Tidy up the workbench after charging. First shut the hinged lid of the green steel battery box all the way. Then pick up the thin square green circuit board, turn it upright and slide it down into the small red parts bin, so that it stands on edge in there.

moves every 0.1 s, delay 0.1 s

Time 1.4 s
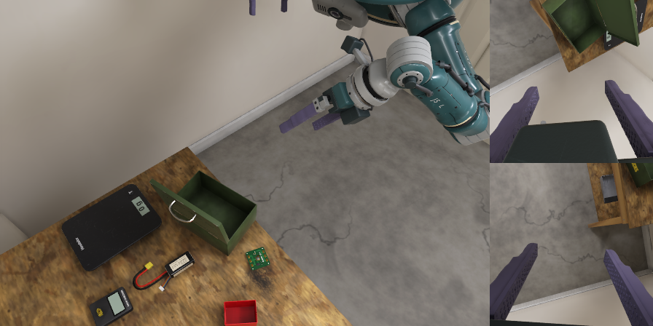C554 R518630470502595468407490464080e540589537 L528630369447582522420460455080e604614361

hold
Le496505501
Le490511503
Le485516504
Le483517505
Le481517505
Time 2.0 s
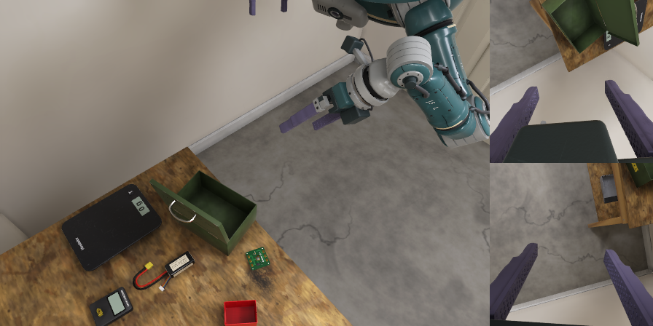C554 R518630470502595468407490464080e540589537 L528630369447582522420460455080e601618362

Le480516506
L499500500e480514506
L490502496496502500500e479507502
L478504491491505500500e481498494
L467507486486508500500
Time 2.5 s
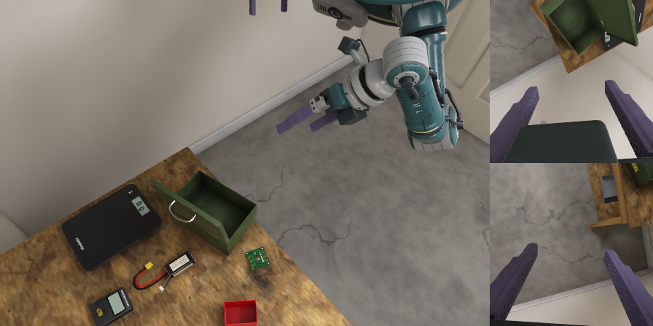C554 R518630470502595468407490464080e540589537 L526630368447582520419458458080e591625365

L461509483482509499500
L458510483481510499500
L458511483481510499500
L458512483481511499500
L460513483481511498500
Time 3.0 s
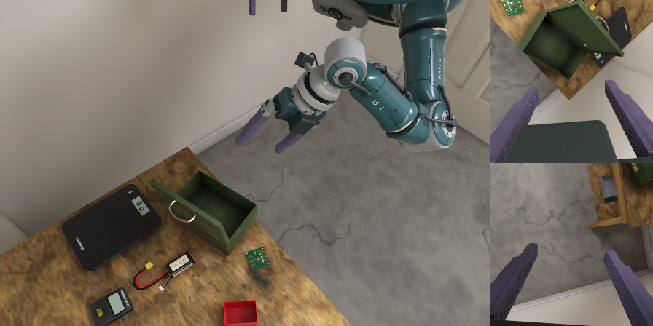C554 R518630470502595468407490464080e540589537 L506635360451587503414452485080e582616357

L461514485482511497500
L463514486482511497500
L469512488484509497500
L477510488488507497500e481478498
L481509489490506497500e480501505
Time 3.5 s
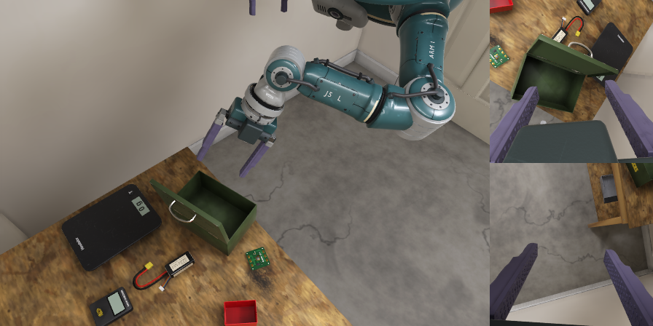C554 R518630470502595468407490464080e540589537 L489642353456588485411458515080e570599352

L479510491490507497500
L475512491487509495500
L472514490485510493500
L471515490483511492500
L473515489483511492500
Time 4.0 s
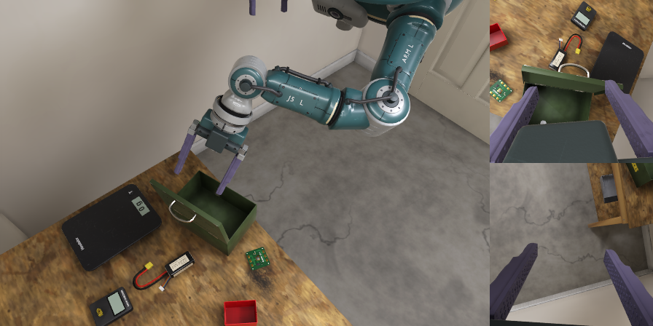C554 R518630470502595468407490464080e540589537 L477648348461588473411471535080e557605358

L475514490483511492500
L479512491484510491500
L484509493486509491500
L489506495489507493500
L494504497
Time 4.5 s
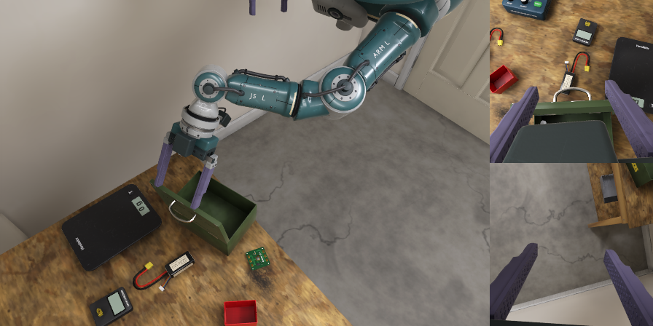C554 R518630470502595468407490464080e540589537 L467654344468584456417497555080e542608369

L498502499498501499500
hold
hold
L500514498
L499528496
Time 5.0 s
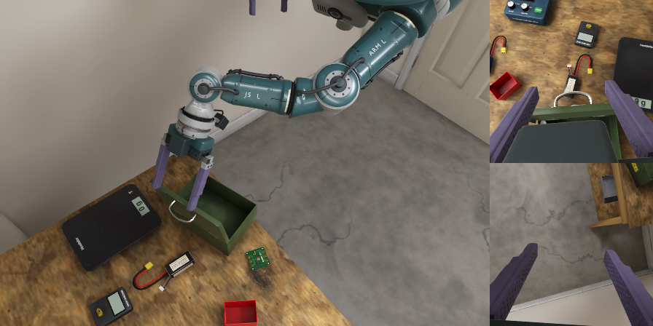C554 R518630470502595468407490464080e540589537 L466655343468583454418500557080e540608371

L498536495
L496534494500501501500
L496527494
L498519497
L502511504502500499500
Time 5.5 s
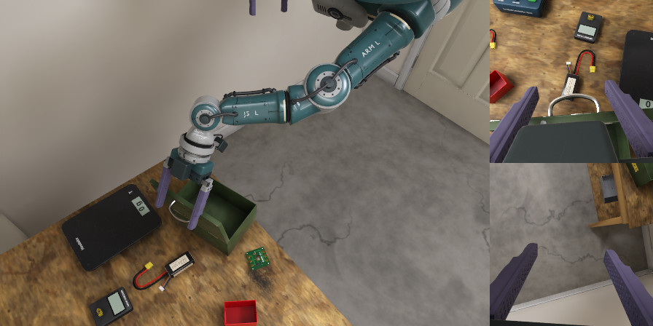C554 R518630470502595468407490464080e540589537 L464670341468583454418500557080e538611376

L507507510504500497500
L511503516507500495500
L514503519509500494500
L512502518509500494500
L509502513507500495500
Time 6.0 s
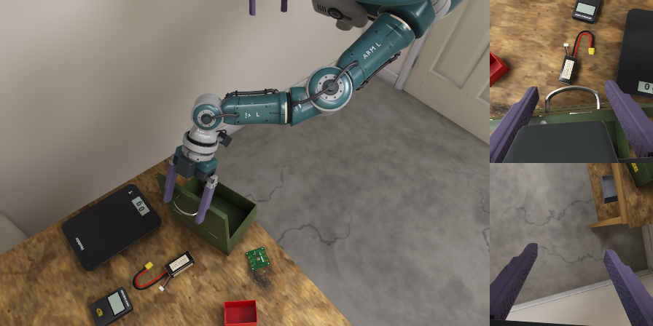C554 R518630470502595468407490464080e540589537 L469673347473589462418500557080e539612376

L505501507
hold
hold
L500500500500500500497
L500500500500500500496
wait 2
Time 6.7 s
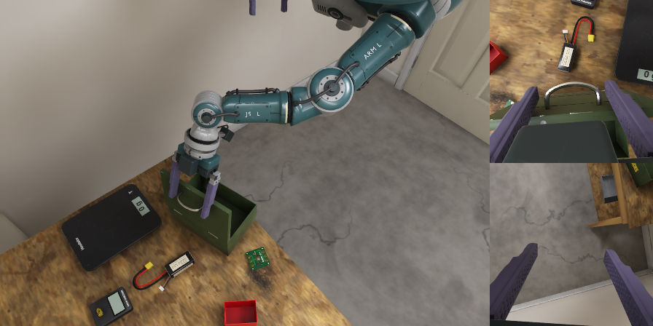C554 R518630470502595468407490464080e540589537 L471673349476591467418500557080e540612375

L500500500500500500497
hold
L500500500500500500497
hold
L500500500500500500497
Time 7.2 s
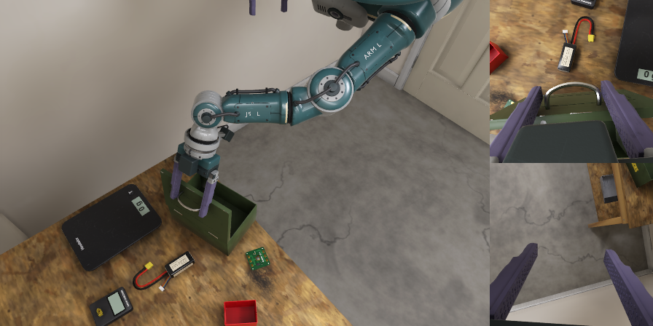C554 R518630470502595468407490464080e540589537 L471673349476591467418500557071e540612375

hold
L501500500500500500497
hold
L501500501
L505500506499500500496
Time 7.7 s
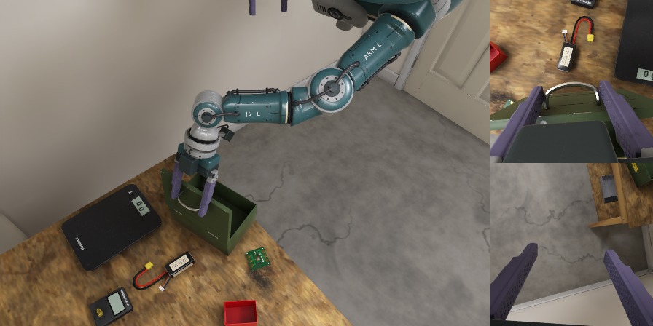C554 R518630470502595468407490464080e540589537 L471673350476591467418500557067e540613375

L511502515499500501508
L518506525498500501500
L522512531498500501500
L523520533498500501500e518513495
L521526530498500502500
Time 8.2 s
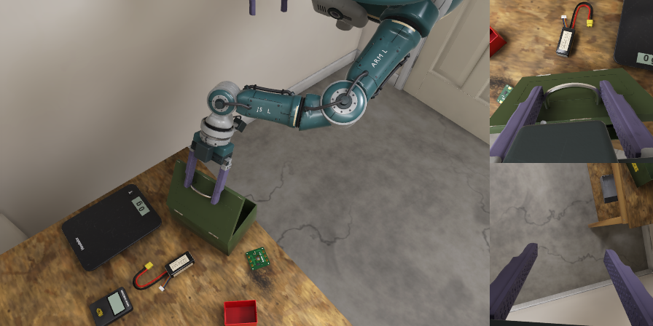C554 R518630470502595468407490464080e540589537 L478676360474590464418500557067e547617372

L518530526498500502500
L515531520498500501500
L510526514498500500500
L507521509498500500500
L504517506
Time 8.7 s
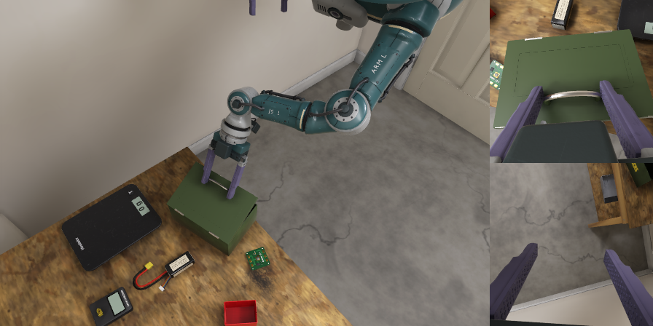C554 R518630470502595468407490464080e540589537 L485689370472587460418500557067e552624374

L503514504
L502510502500500500500
L501507502
L501504501
L501503501500500500500
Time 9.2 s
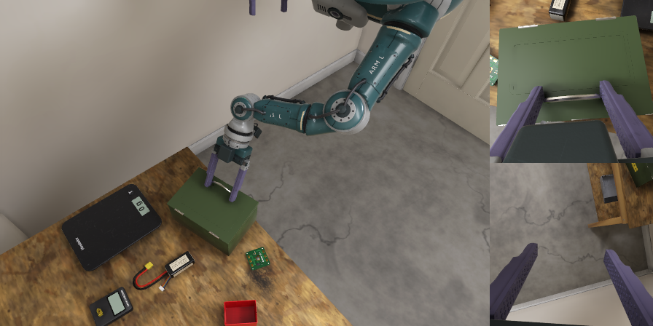C554 R518630470502595468407490464080e540589537 L486695372472587459418500557067e553627376

L501503501
hold
L501502501500500500500
L501502501
L501502501
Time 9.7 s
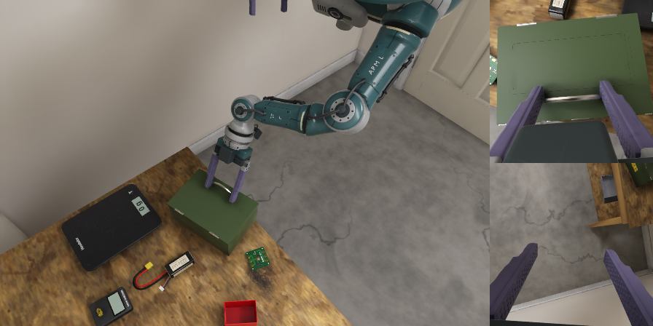C554 R518630470502595468407490464080e540589537 L486696372471587459418500557067e553628377

L501502501
hold
L501502501
hold
L501503501
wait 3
L501500501500500500500
hold
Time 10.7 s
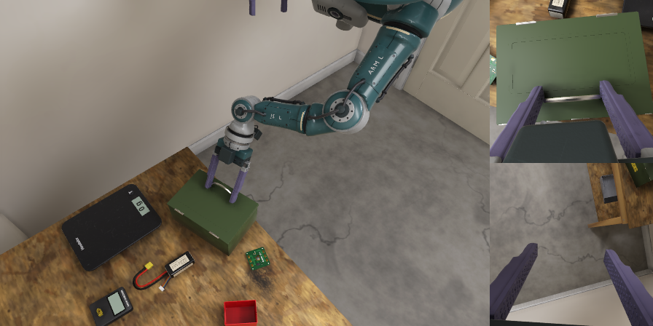C554 R518630470502595468407490464080e540589537 L486697372471586459418500557067e553628377

hold
L500500500
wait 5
L500500500500500500513
hold
hold
hold
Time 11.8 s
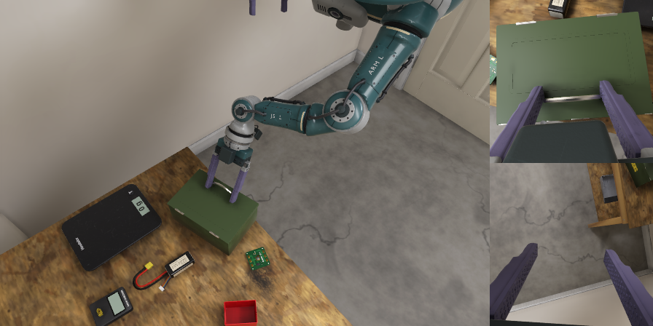C554 R518630470502595468407490464080e540589537 L486697372471586459418500557070e553628377

hold
hold
L501496501
L501488501
L502479502
L502471503
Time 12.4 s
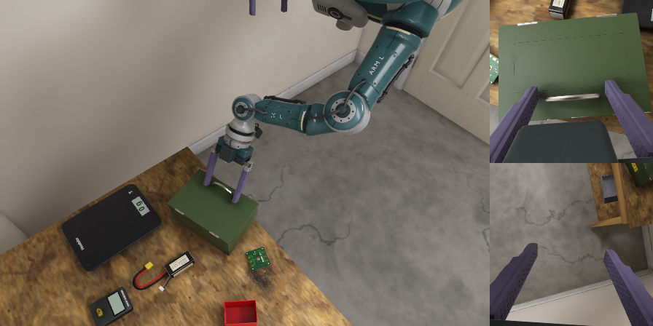C554 R518630470502595468407490464080e540589537 L487695372471586459418500557080e553627377

L502472501502498501500
L503478498504494503500
L504485496507490506500
L505487495509487507500
L506488494511485508500
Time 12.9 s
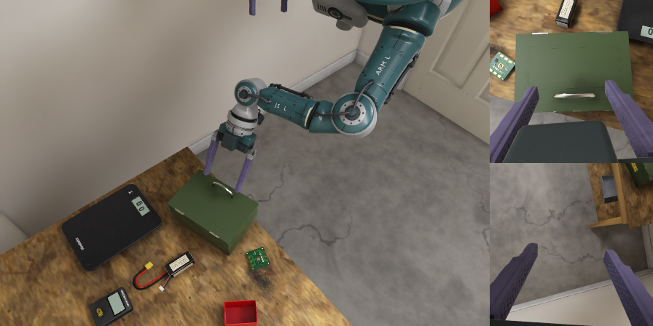C554 R518630470502595468407490464080e540589537 L488683372471587461414493551080e555624371

L506488494511484508500
L507488493511484509497
L507489493511484509500
L507490493511485508500
L507490493511485508496e514491487
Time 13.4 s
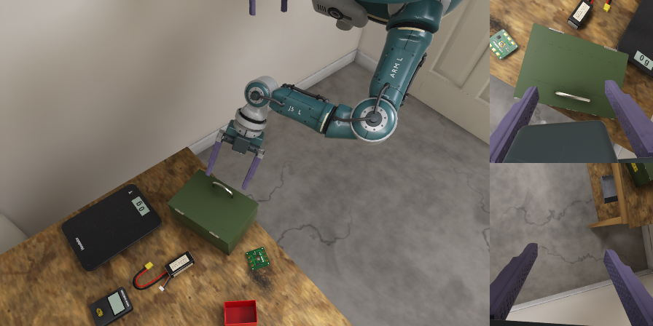C554 R518630470502595468407490464080e540589537 L491677369467589470407473523080e562622365

L508490492511485508500
L509491492511484508497
L509492492511484508500
L509492492510484508497
L509492491510485508500
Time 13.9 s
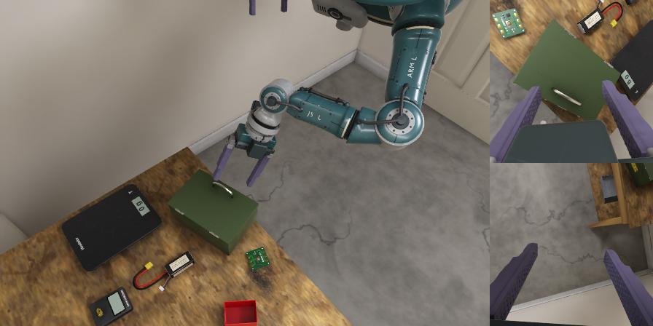C554 R518630470502595468407490464080e540589537 L495672365461590478409459491073e571618359

L509493491511485509497
L510494490511485509500
L510495491511484508500
L510495491510484508500
L510495490510484508500
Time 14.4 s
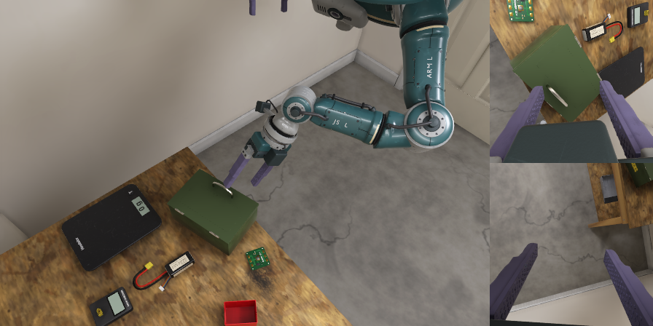C554 R518630470502595468407490464080e540589537 L500669361454587483421451463067e582617358

L511495490510485508500
L510495490511485508500
L510496490511484509500
L510497490511484509500
L511498490510484508500e518508513
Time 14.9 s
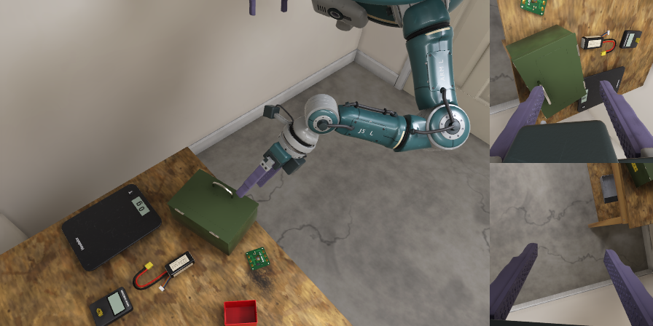C554 R518630470502595468407490464080e540589537 L505666356446583486445452432067e593623363

L511497490510484508500
L510497489511485508500
L510498490511485508500
L510499490511485508500
L511499490510484509500
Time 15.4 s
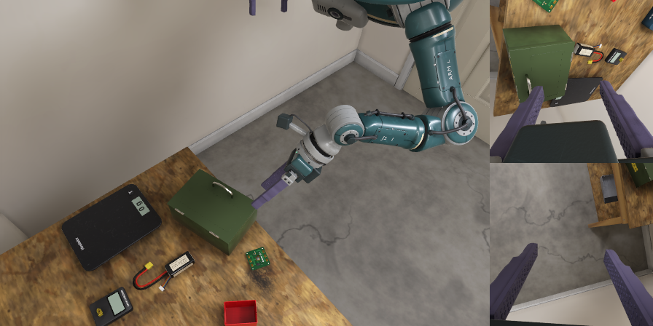C554 R518630470502595468407490464080e540589537 L510665351438577485472461412067e601627370

L511499490510484509500
L511498490511484508500e507512521
L510499490511485508500e502513523
L510499490511485508500
L511500490510484508500e500512522
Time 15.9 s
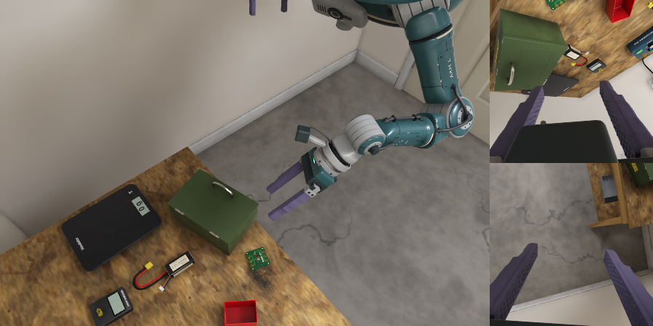C554 R518630470502595468407490464080e540589537 L516664345432571481502477403067e606633380

L511500489510484508500e496514524
L509500491510485508500e493514524
L507500493509487507500e490512522
L505500495506491505500e490509516
L502501498503496502500
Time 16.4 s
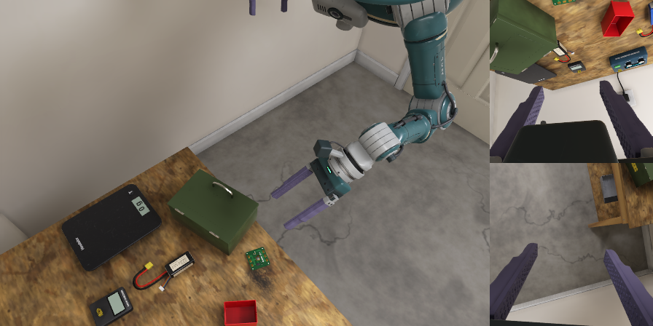C554 R518630470502595468407490464080e540589537 L521664341428565475529496404067e604639391

hold
L500500500
hold
hold
R500503500e500503500 L500503500e500503501
R500509500e500509500 L500509500e500509501
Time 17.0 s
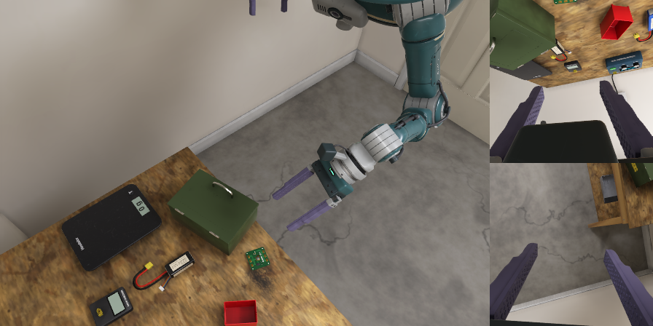C554 R518630470502595468407490464080e540589537 L521664340428564475533499406067e602640393

R500515500e500516500 L500515500e500516501
R500521500e500521500 L500521500e500521501
R500526500e500524501 L500526500e500523502
R500528500e501525501 L500528500e500523502
R500525500e500523501 L500525500e500522501
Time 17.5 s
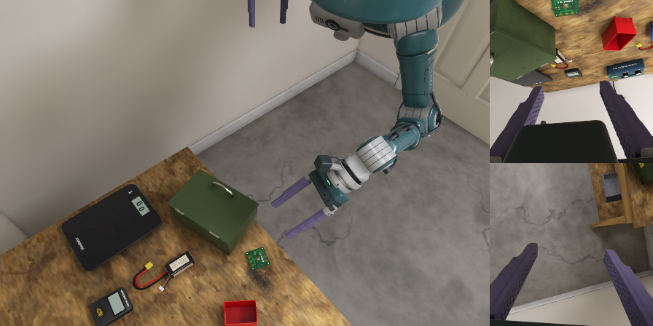C554 R518640470502595468407490464080e540597537 L521674340428564475533499406067e602648394

R500522500e500522500 L500522500e501522500
R500522500e500522500 L500522500e501522500
R500521500e500522500 L500521500e500522500
R500521500e500522500 L500521500e500522500
R500522500e500522500 L500522500e500523500
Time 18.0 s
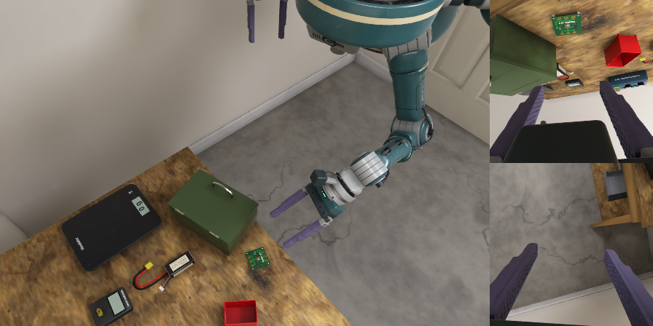C554 R518651470502595468407490464080e540609538 L521685340428564475533499405067e602659394

R500522500e500522500 L500522500e500523500
R500522500e500522500 L500522500e500522500
R500521500e500522500 L500521500e500522500
R500522500e500522500 L500522500e501522500
R500521500e500522500 L500521500e501522500
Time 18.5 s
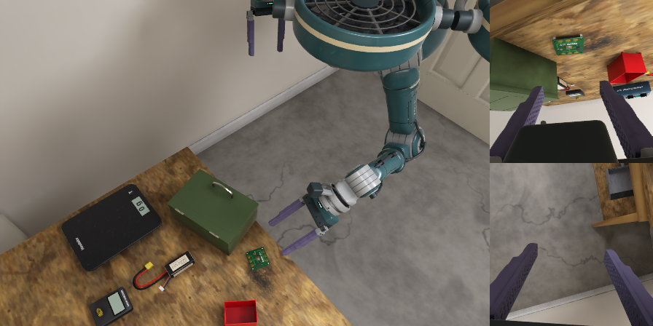C554 R518663470502595468407490464080e540620538 L521696340428564475533499405067e602670394

R500521500e500522500 L500521500e500522500
R500520500e500521500 L500520500e500522500
R500516500e499518499 L500516500e501521498
R500510500e499512499 L500510500e501515498
hold
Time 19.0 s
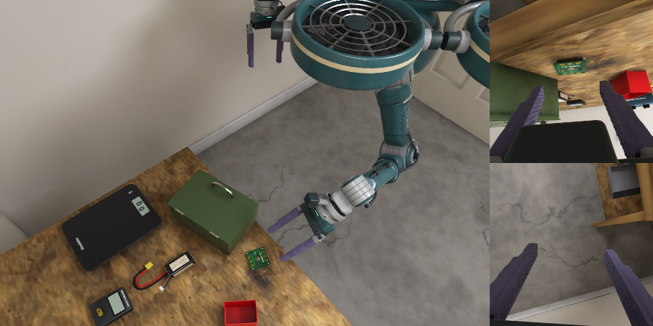C554 R518672470502595468407490464080e540630537 L521706340428564475533499405067e602681394

hold
hold
hold
hold
L495507498
L490514496501499500500
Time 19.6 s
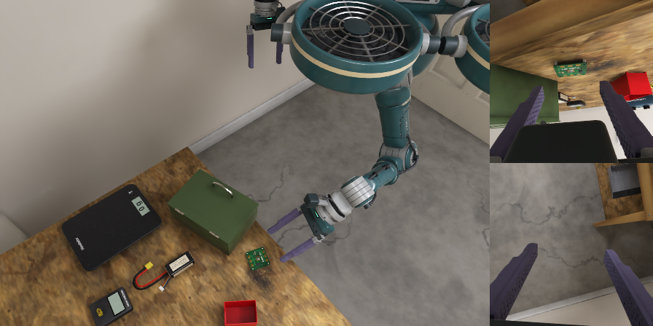C554 R518672470502595468407490464080e540632537 L521706340428564475533499405067e602683393

L488518495
L489519496
L492516497500500501500
L494513498
L497509499
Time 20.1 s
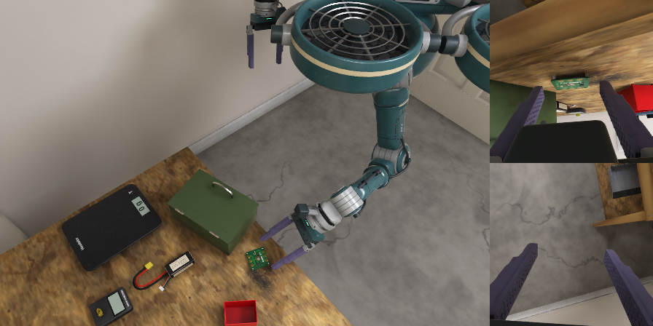C554 R518672470502595468407490464080e540632537 L516714338428564475533500406067e598684393

L499507500
L499504500
hold
hold
hold
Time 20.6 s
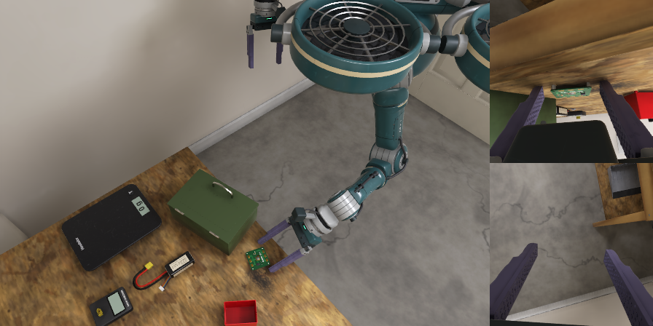C554 R518672470502595468407490464080e540632537 L515717338427564474534500406067e597684394

L500501500500500500496
hold
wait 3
L500501501500500500496
hold
L500500501500500500496
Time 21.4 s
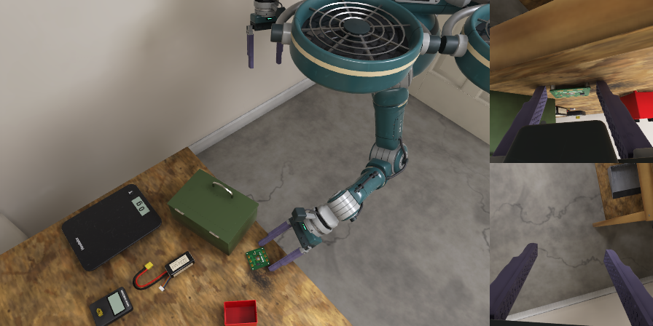C554 R518672470502595468407490464080e540632537 L515717338427564474534500406059e597684394

hold
L500500500501500500496
hold
L500501500500500500496
hold
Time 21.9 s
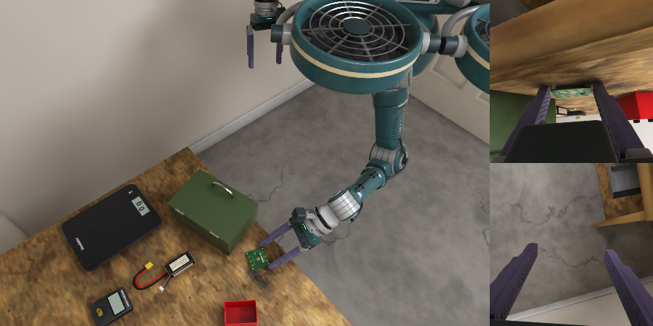C554 R518672470502595468407490464080e540632537 L515717338427564475534501406050e597684394

L500501500500500499496
hold
hold
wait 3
Le494503505
Le488505510
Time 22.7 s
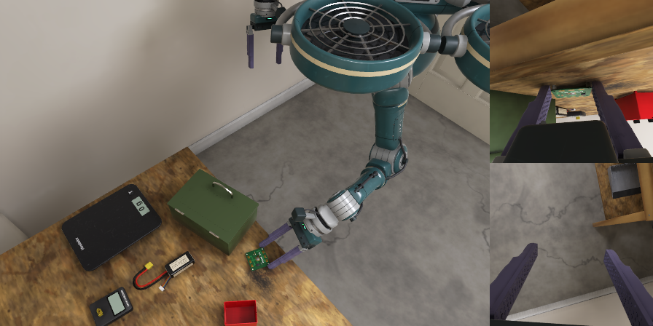C554 R518672470502595468407490464080e540632537 L515717338428564475534501406049e596684394

L500498500e488505509
L500491500e493502504
L500485499499502499500
L499482499496505495500
L499483499494509492500
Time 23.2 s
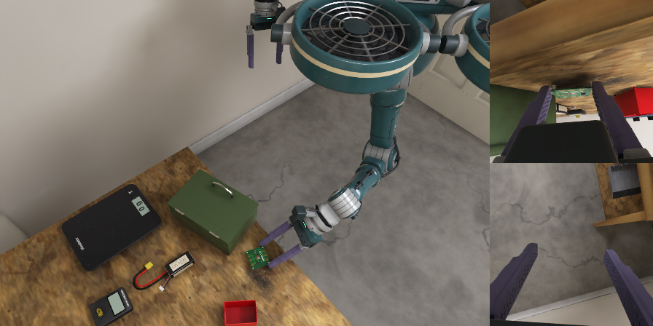C554 R518672470502595468407490464080e540632537 L515714338428565475533500406049e593686396

L499483499493512489500
L499483498492513487500
L499483497491513486500
L499483497491513487500
L498483496491514487500
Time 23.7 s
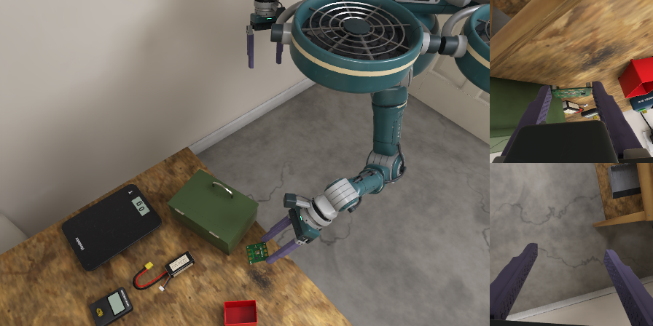C554 R518672470502595468407490464080e540632537 L515706337437575479513483402049e592682384

L498483495492514487500
L497484494492514487500
L497485493491513487500
L496487492491513487500
L495487490491513487500
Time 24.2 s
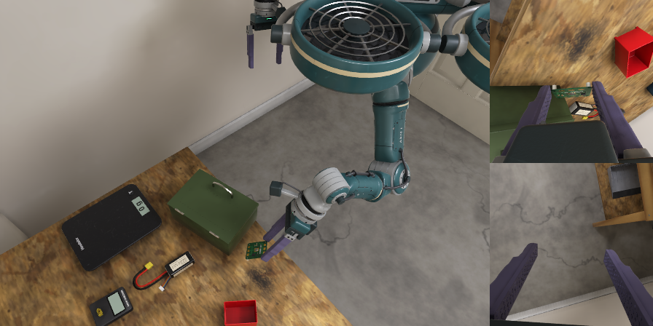C554 R518672470502595468407490464080e540632537 L514698335451585480484468406049e587673369

L494488488491514486500
L494490487491514486500
L494492486491514487500
L494493486492513487500
L493494486491513487500e486472485
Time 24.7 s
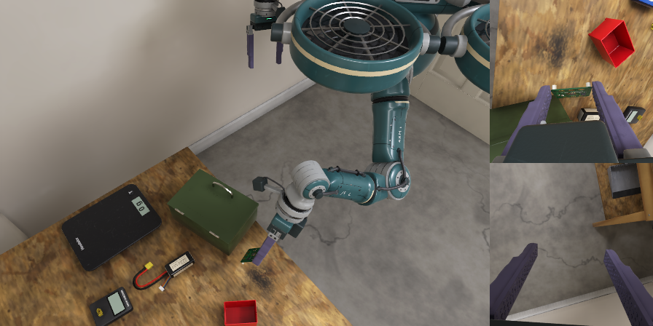C554 R518672470502595468407490464080e540632537 L511692329466591476455462419049e579661359

L493495485491513487500
L493496485491514487500
L493497485492514487500
L492498485491514487500
L493498484491513488500
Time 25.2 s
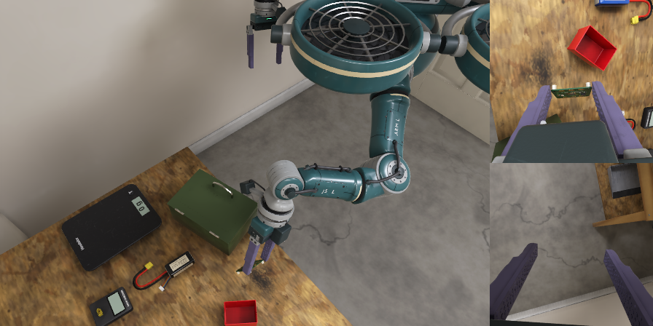C554 R518672470502595468407490464080e540632537 L508690321481593468429465439049e572647353

L494499484491513487500
L494500484492513487500
L493500485491514487500
L492500485491514487500
L492500485490514486500
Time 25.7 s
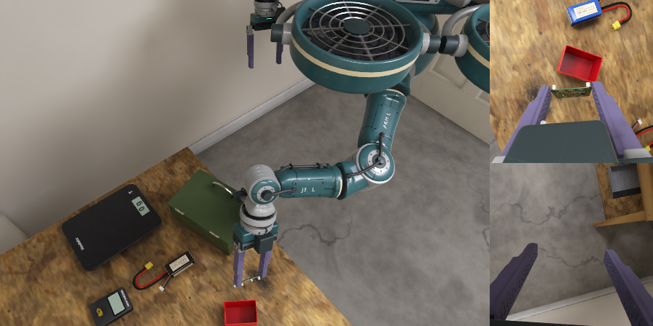C554 R518672470502595468407490464080e540632537 L504690313493590457411475462049e562642354

L492501485491513486500
L493502485491513487500
L494502486491513488500
L495503489492512489500
L496503493494509492500
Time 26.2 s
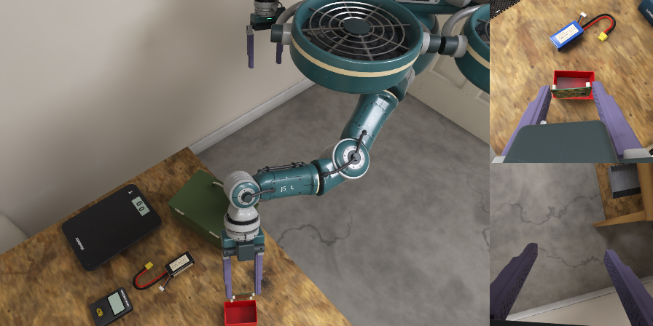C554 R518672470502595468407490464080e540632537 L501690306502583444401493487049e552644360

hold
L499501498499501499500
hold
L500500500
L500500501500500500500
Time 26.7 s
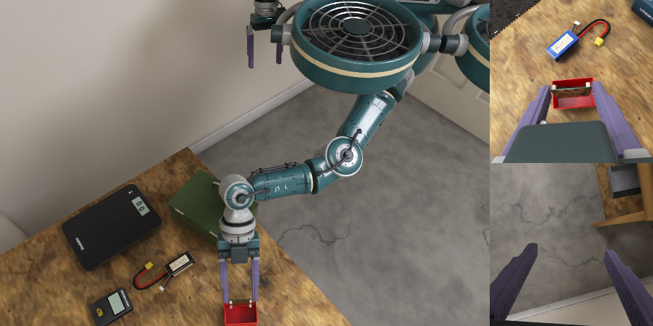C554 R518672470502595468407490464080e540632537 L500691304503579439400500495049e549645361

hold
hold
L500506503
L499514505
L499520505
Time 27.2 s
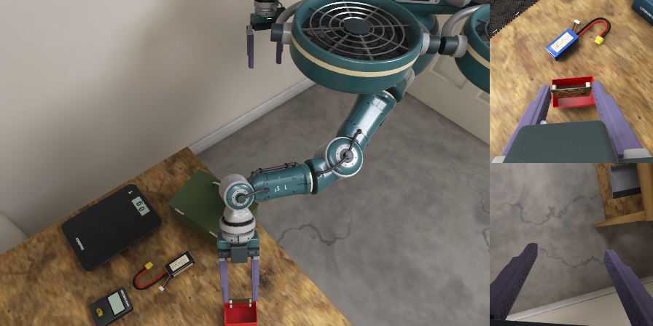C554 R518672470502595468407490464080e540632537 L500693305503579439400500494049e550645361

L500522503
L500521500500501500500
L500520500
L500515500
L500511500
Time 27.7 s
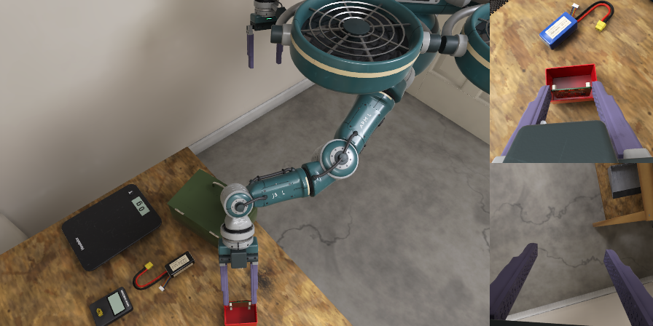C554 R518672470502595468407490464080e540632537 L500703306503579439400500495049e549649363

L500507500
L500504500
L500503500
hold
hold
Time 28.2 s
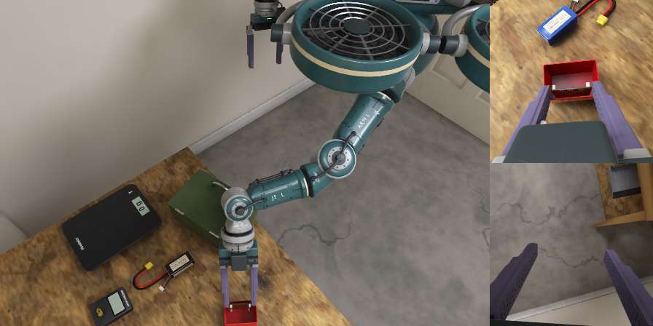C554 R518672470502595468407490464080e540632537 L500706306503579439400500495049e548650364

hold
L500500500500500500510
L500500500500500500505
hold
hold
L500497500
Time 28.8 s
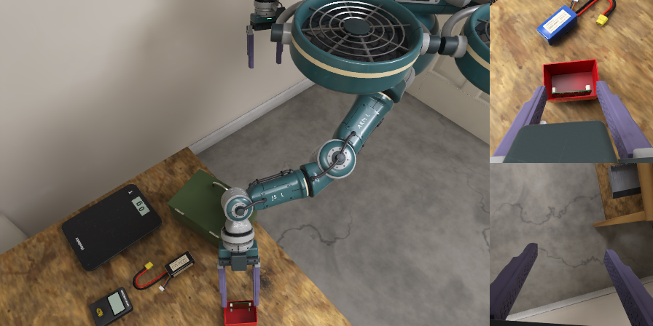C554 R518672470502595468407490464080e540632537 L500706306503579439400500495058e548650364

L500492500
L500480503
L499465509
L499454515500500500526
L499453520
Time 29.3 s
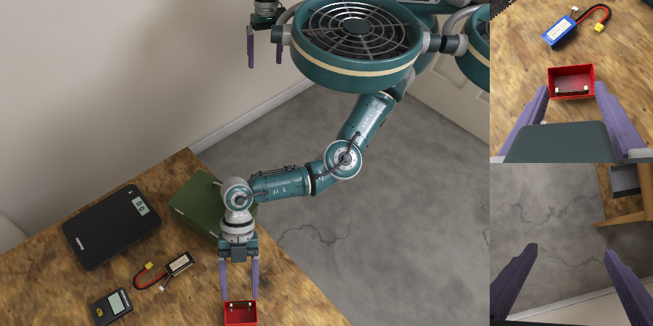C554 R518672470502595468407490464080e540632537 L499696308503579439400500496054e550648362

L500463519
L500480512
hold
hold
hold
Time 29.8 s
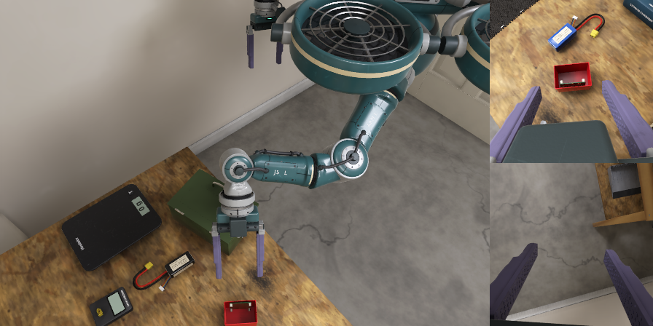C554 R518672470502595468407490464080e540632537 L499684314503579439400500495078e552645359

hold
hold
hold
hold
hold
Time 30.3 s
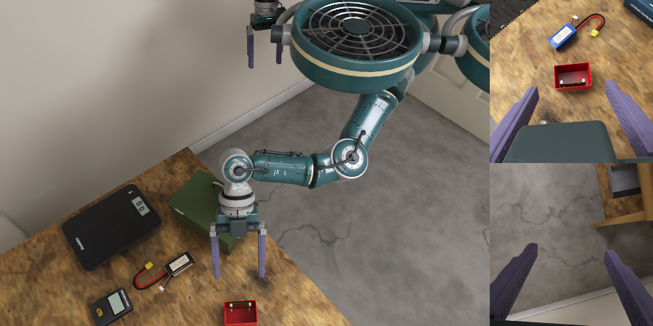C554 R518672470502595468407490464080e540632537 L499684314503579439400500495080e552645360

hold
hold
hold
hold
hold
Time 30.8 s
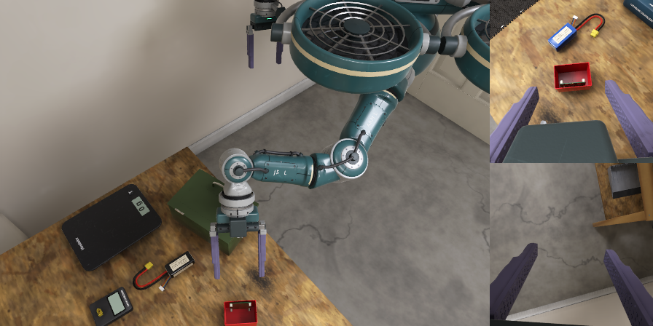C554 R518672470502595468407490464080e540632537 L499684314503579439400500495080e552645360

done
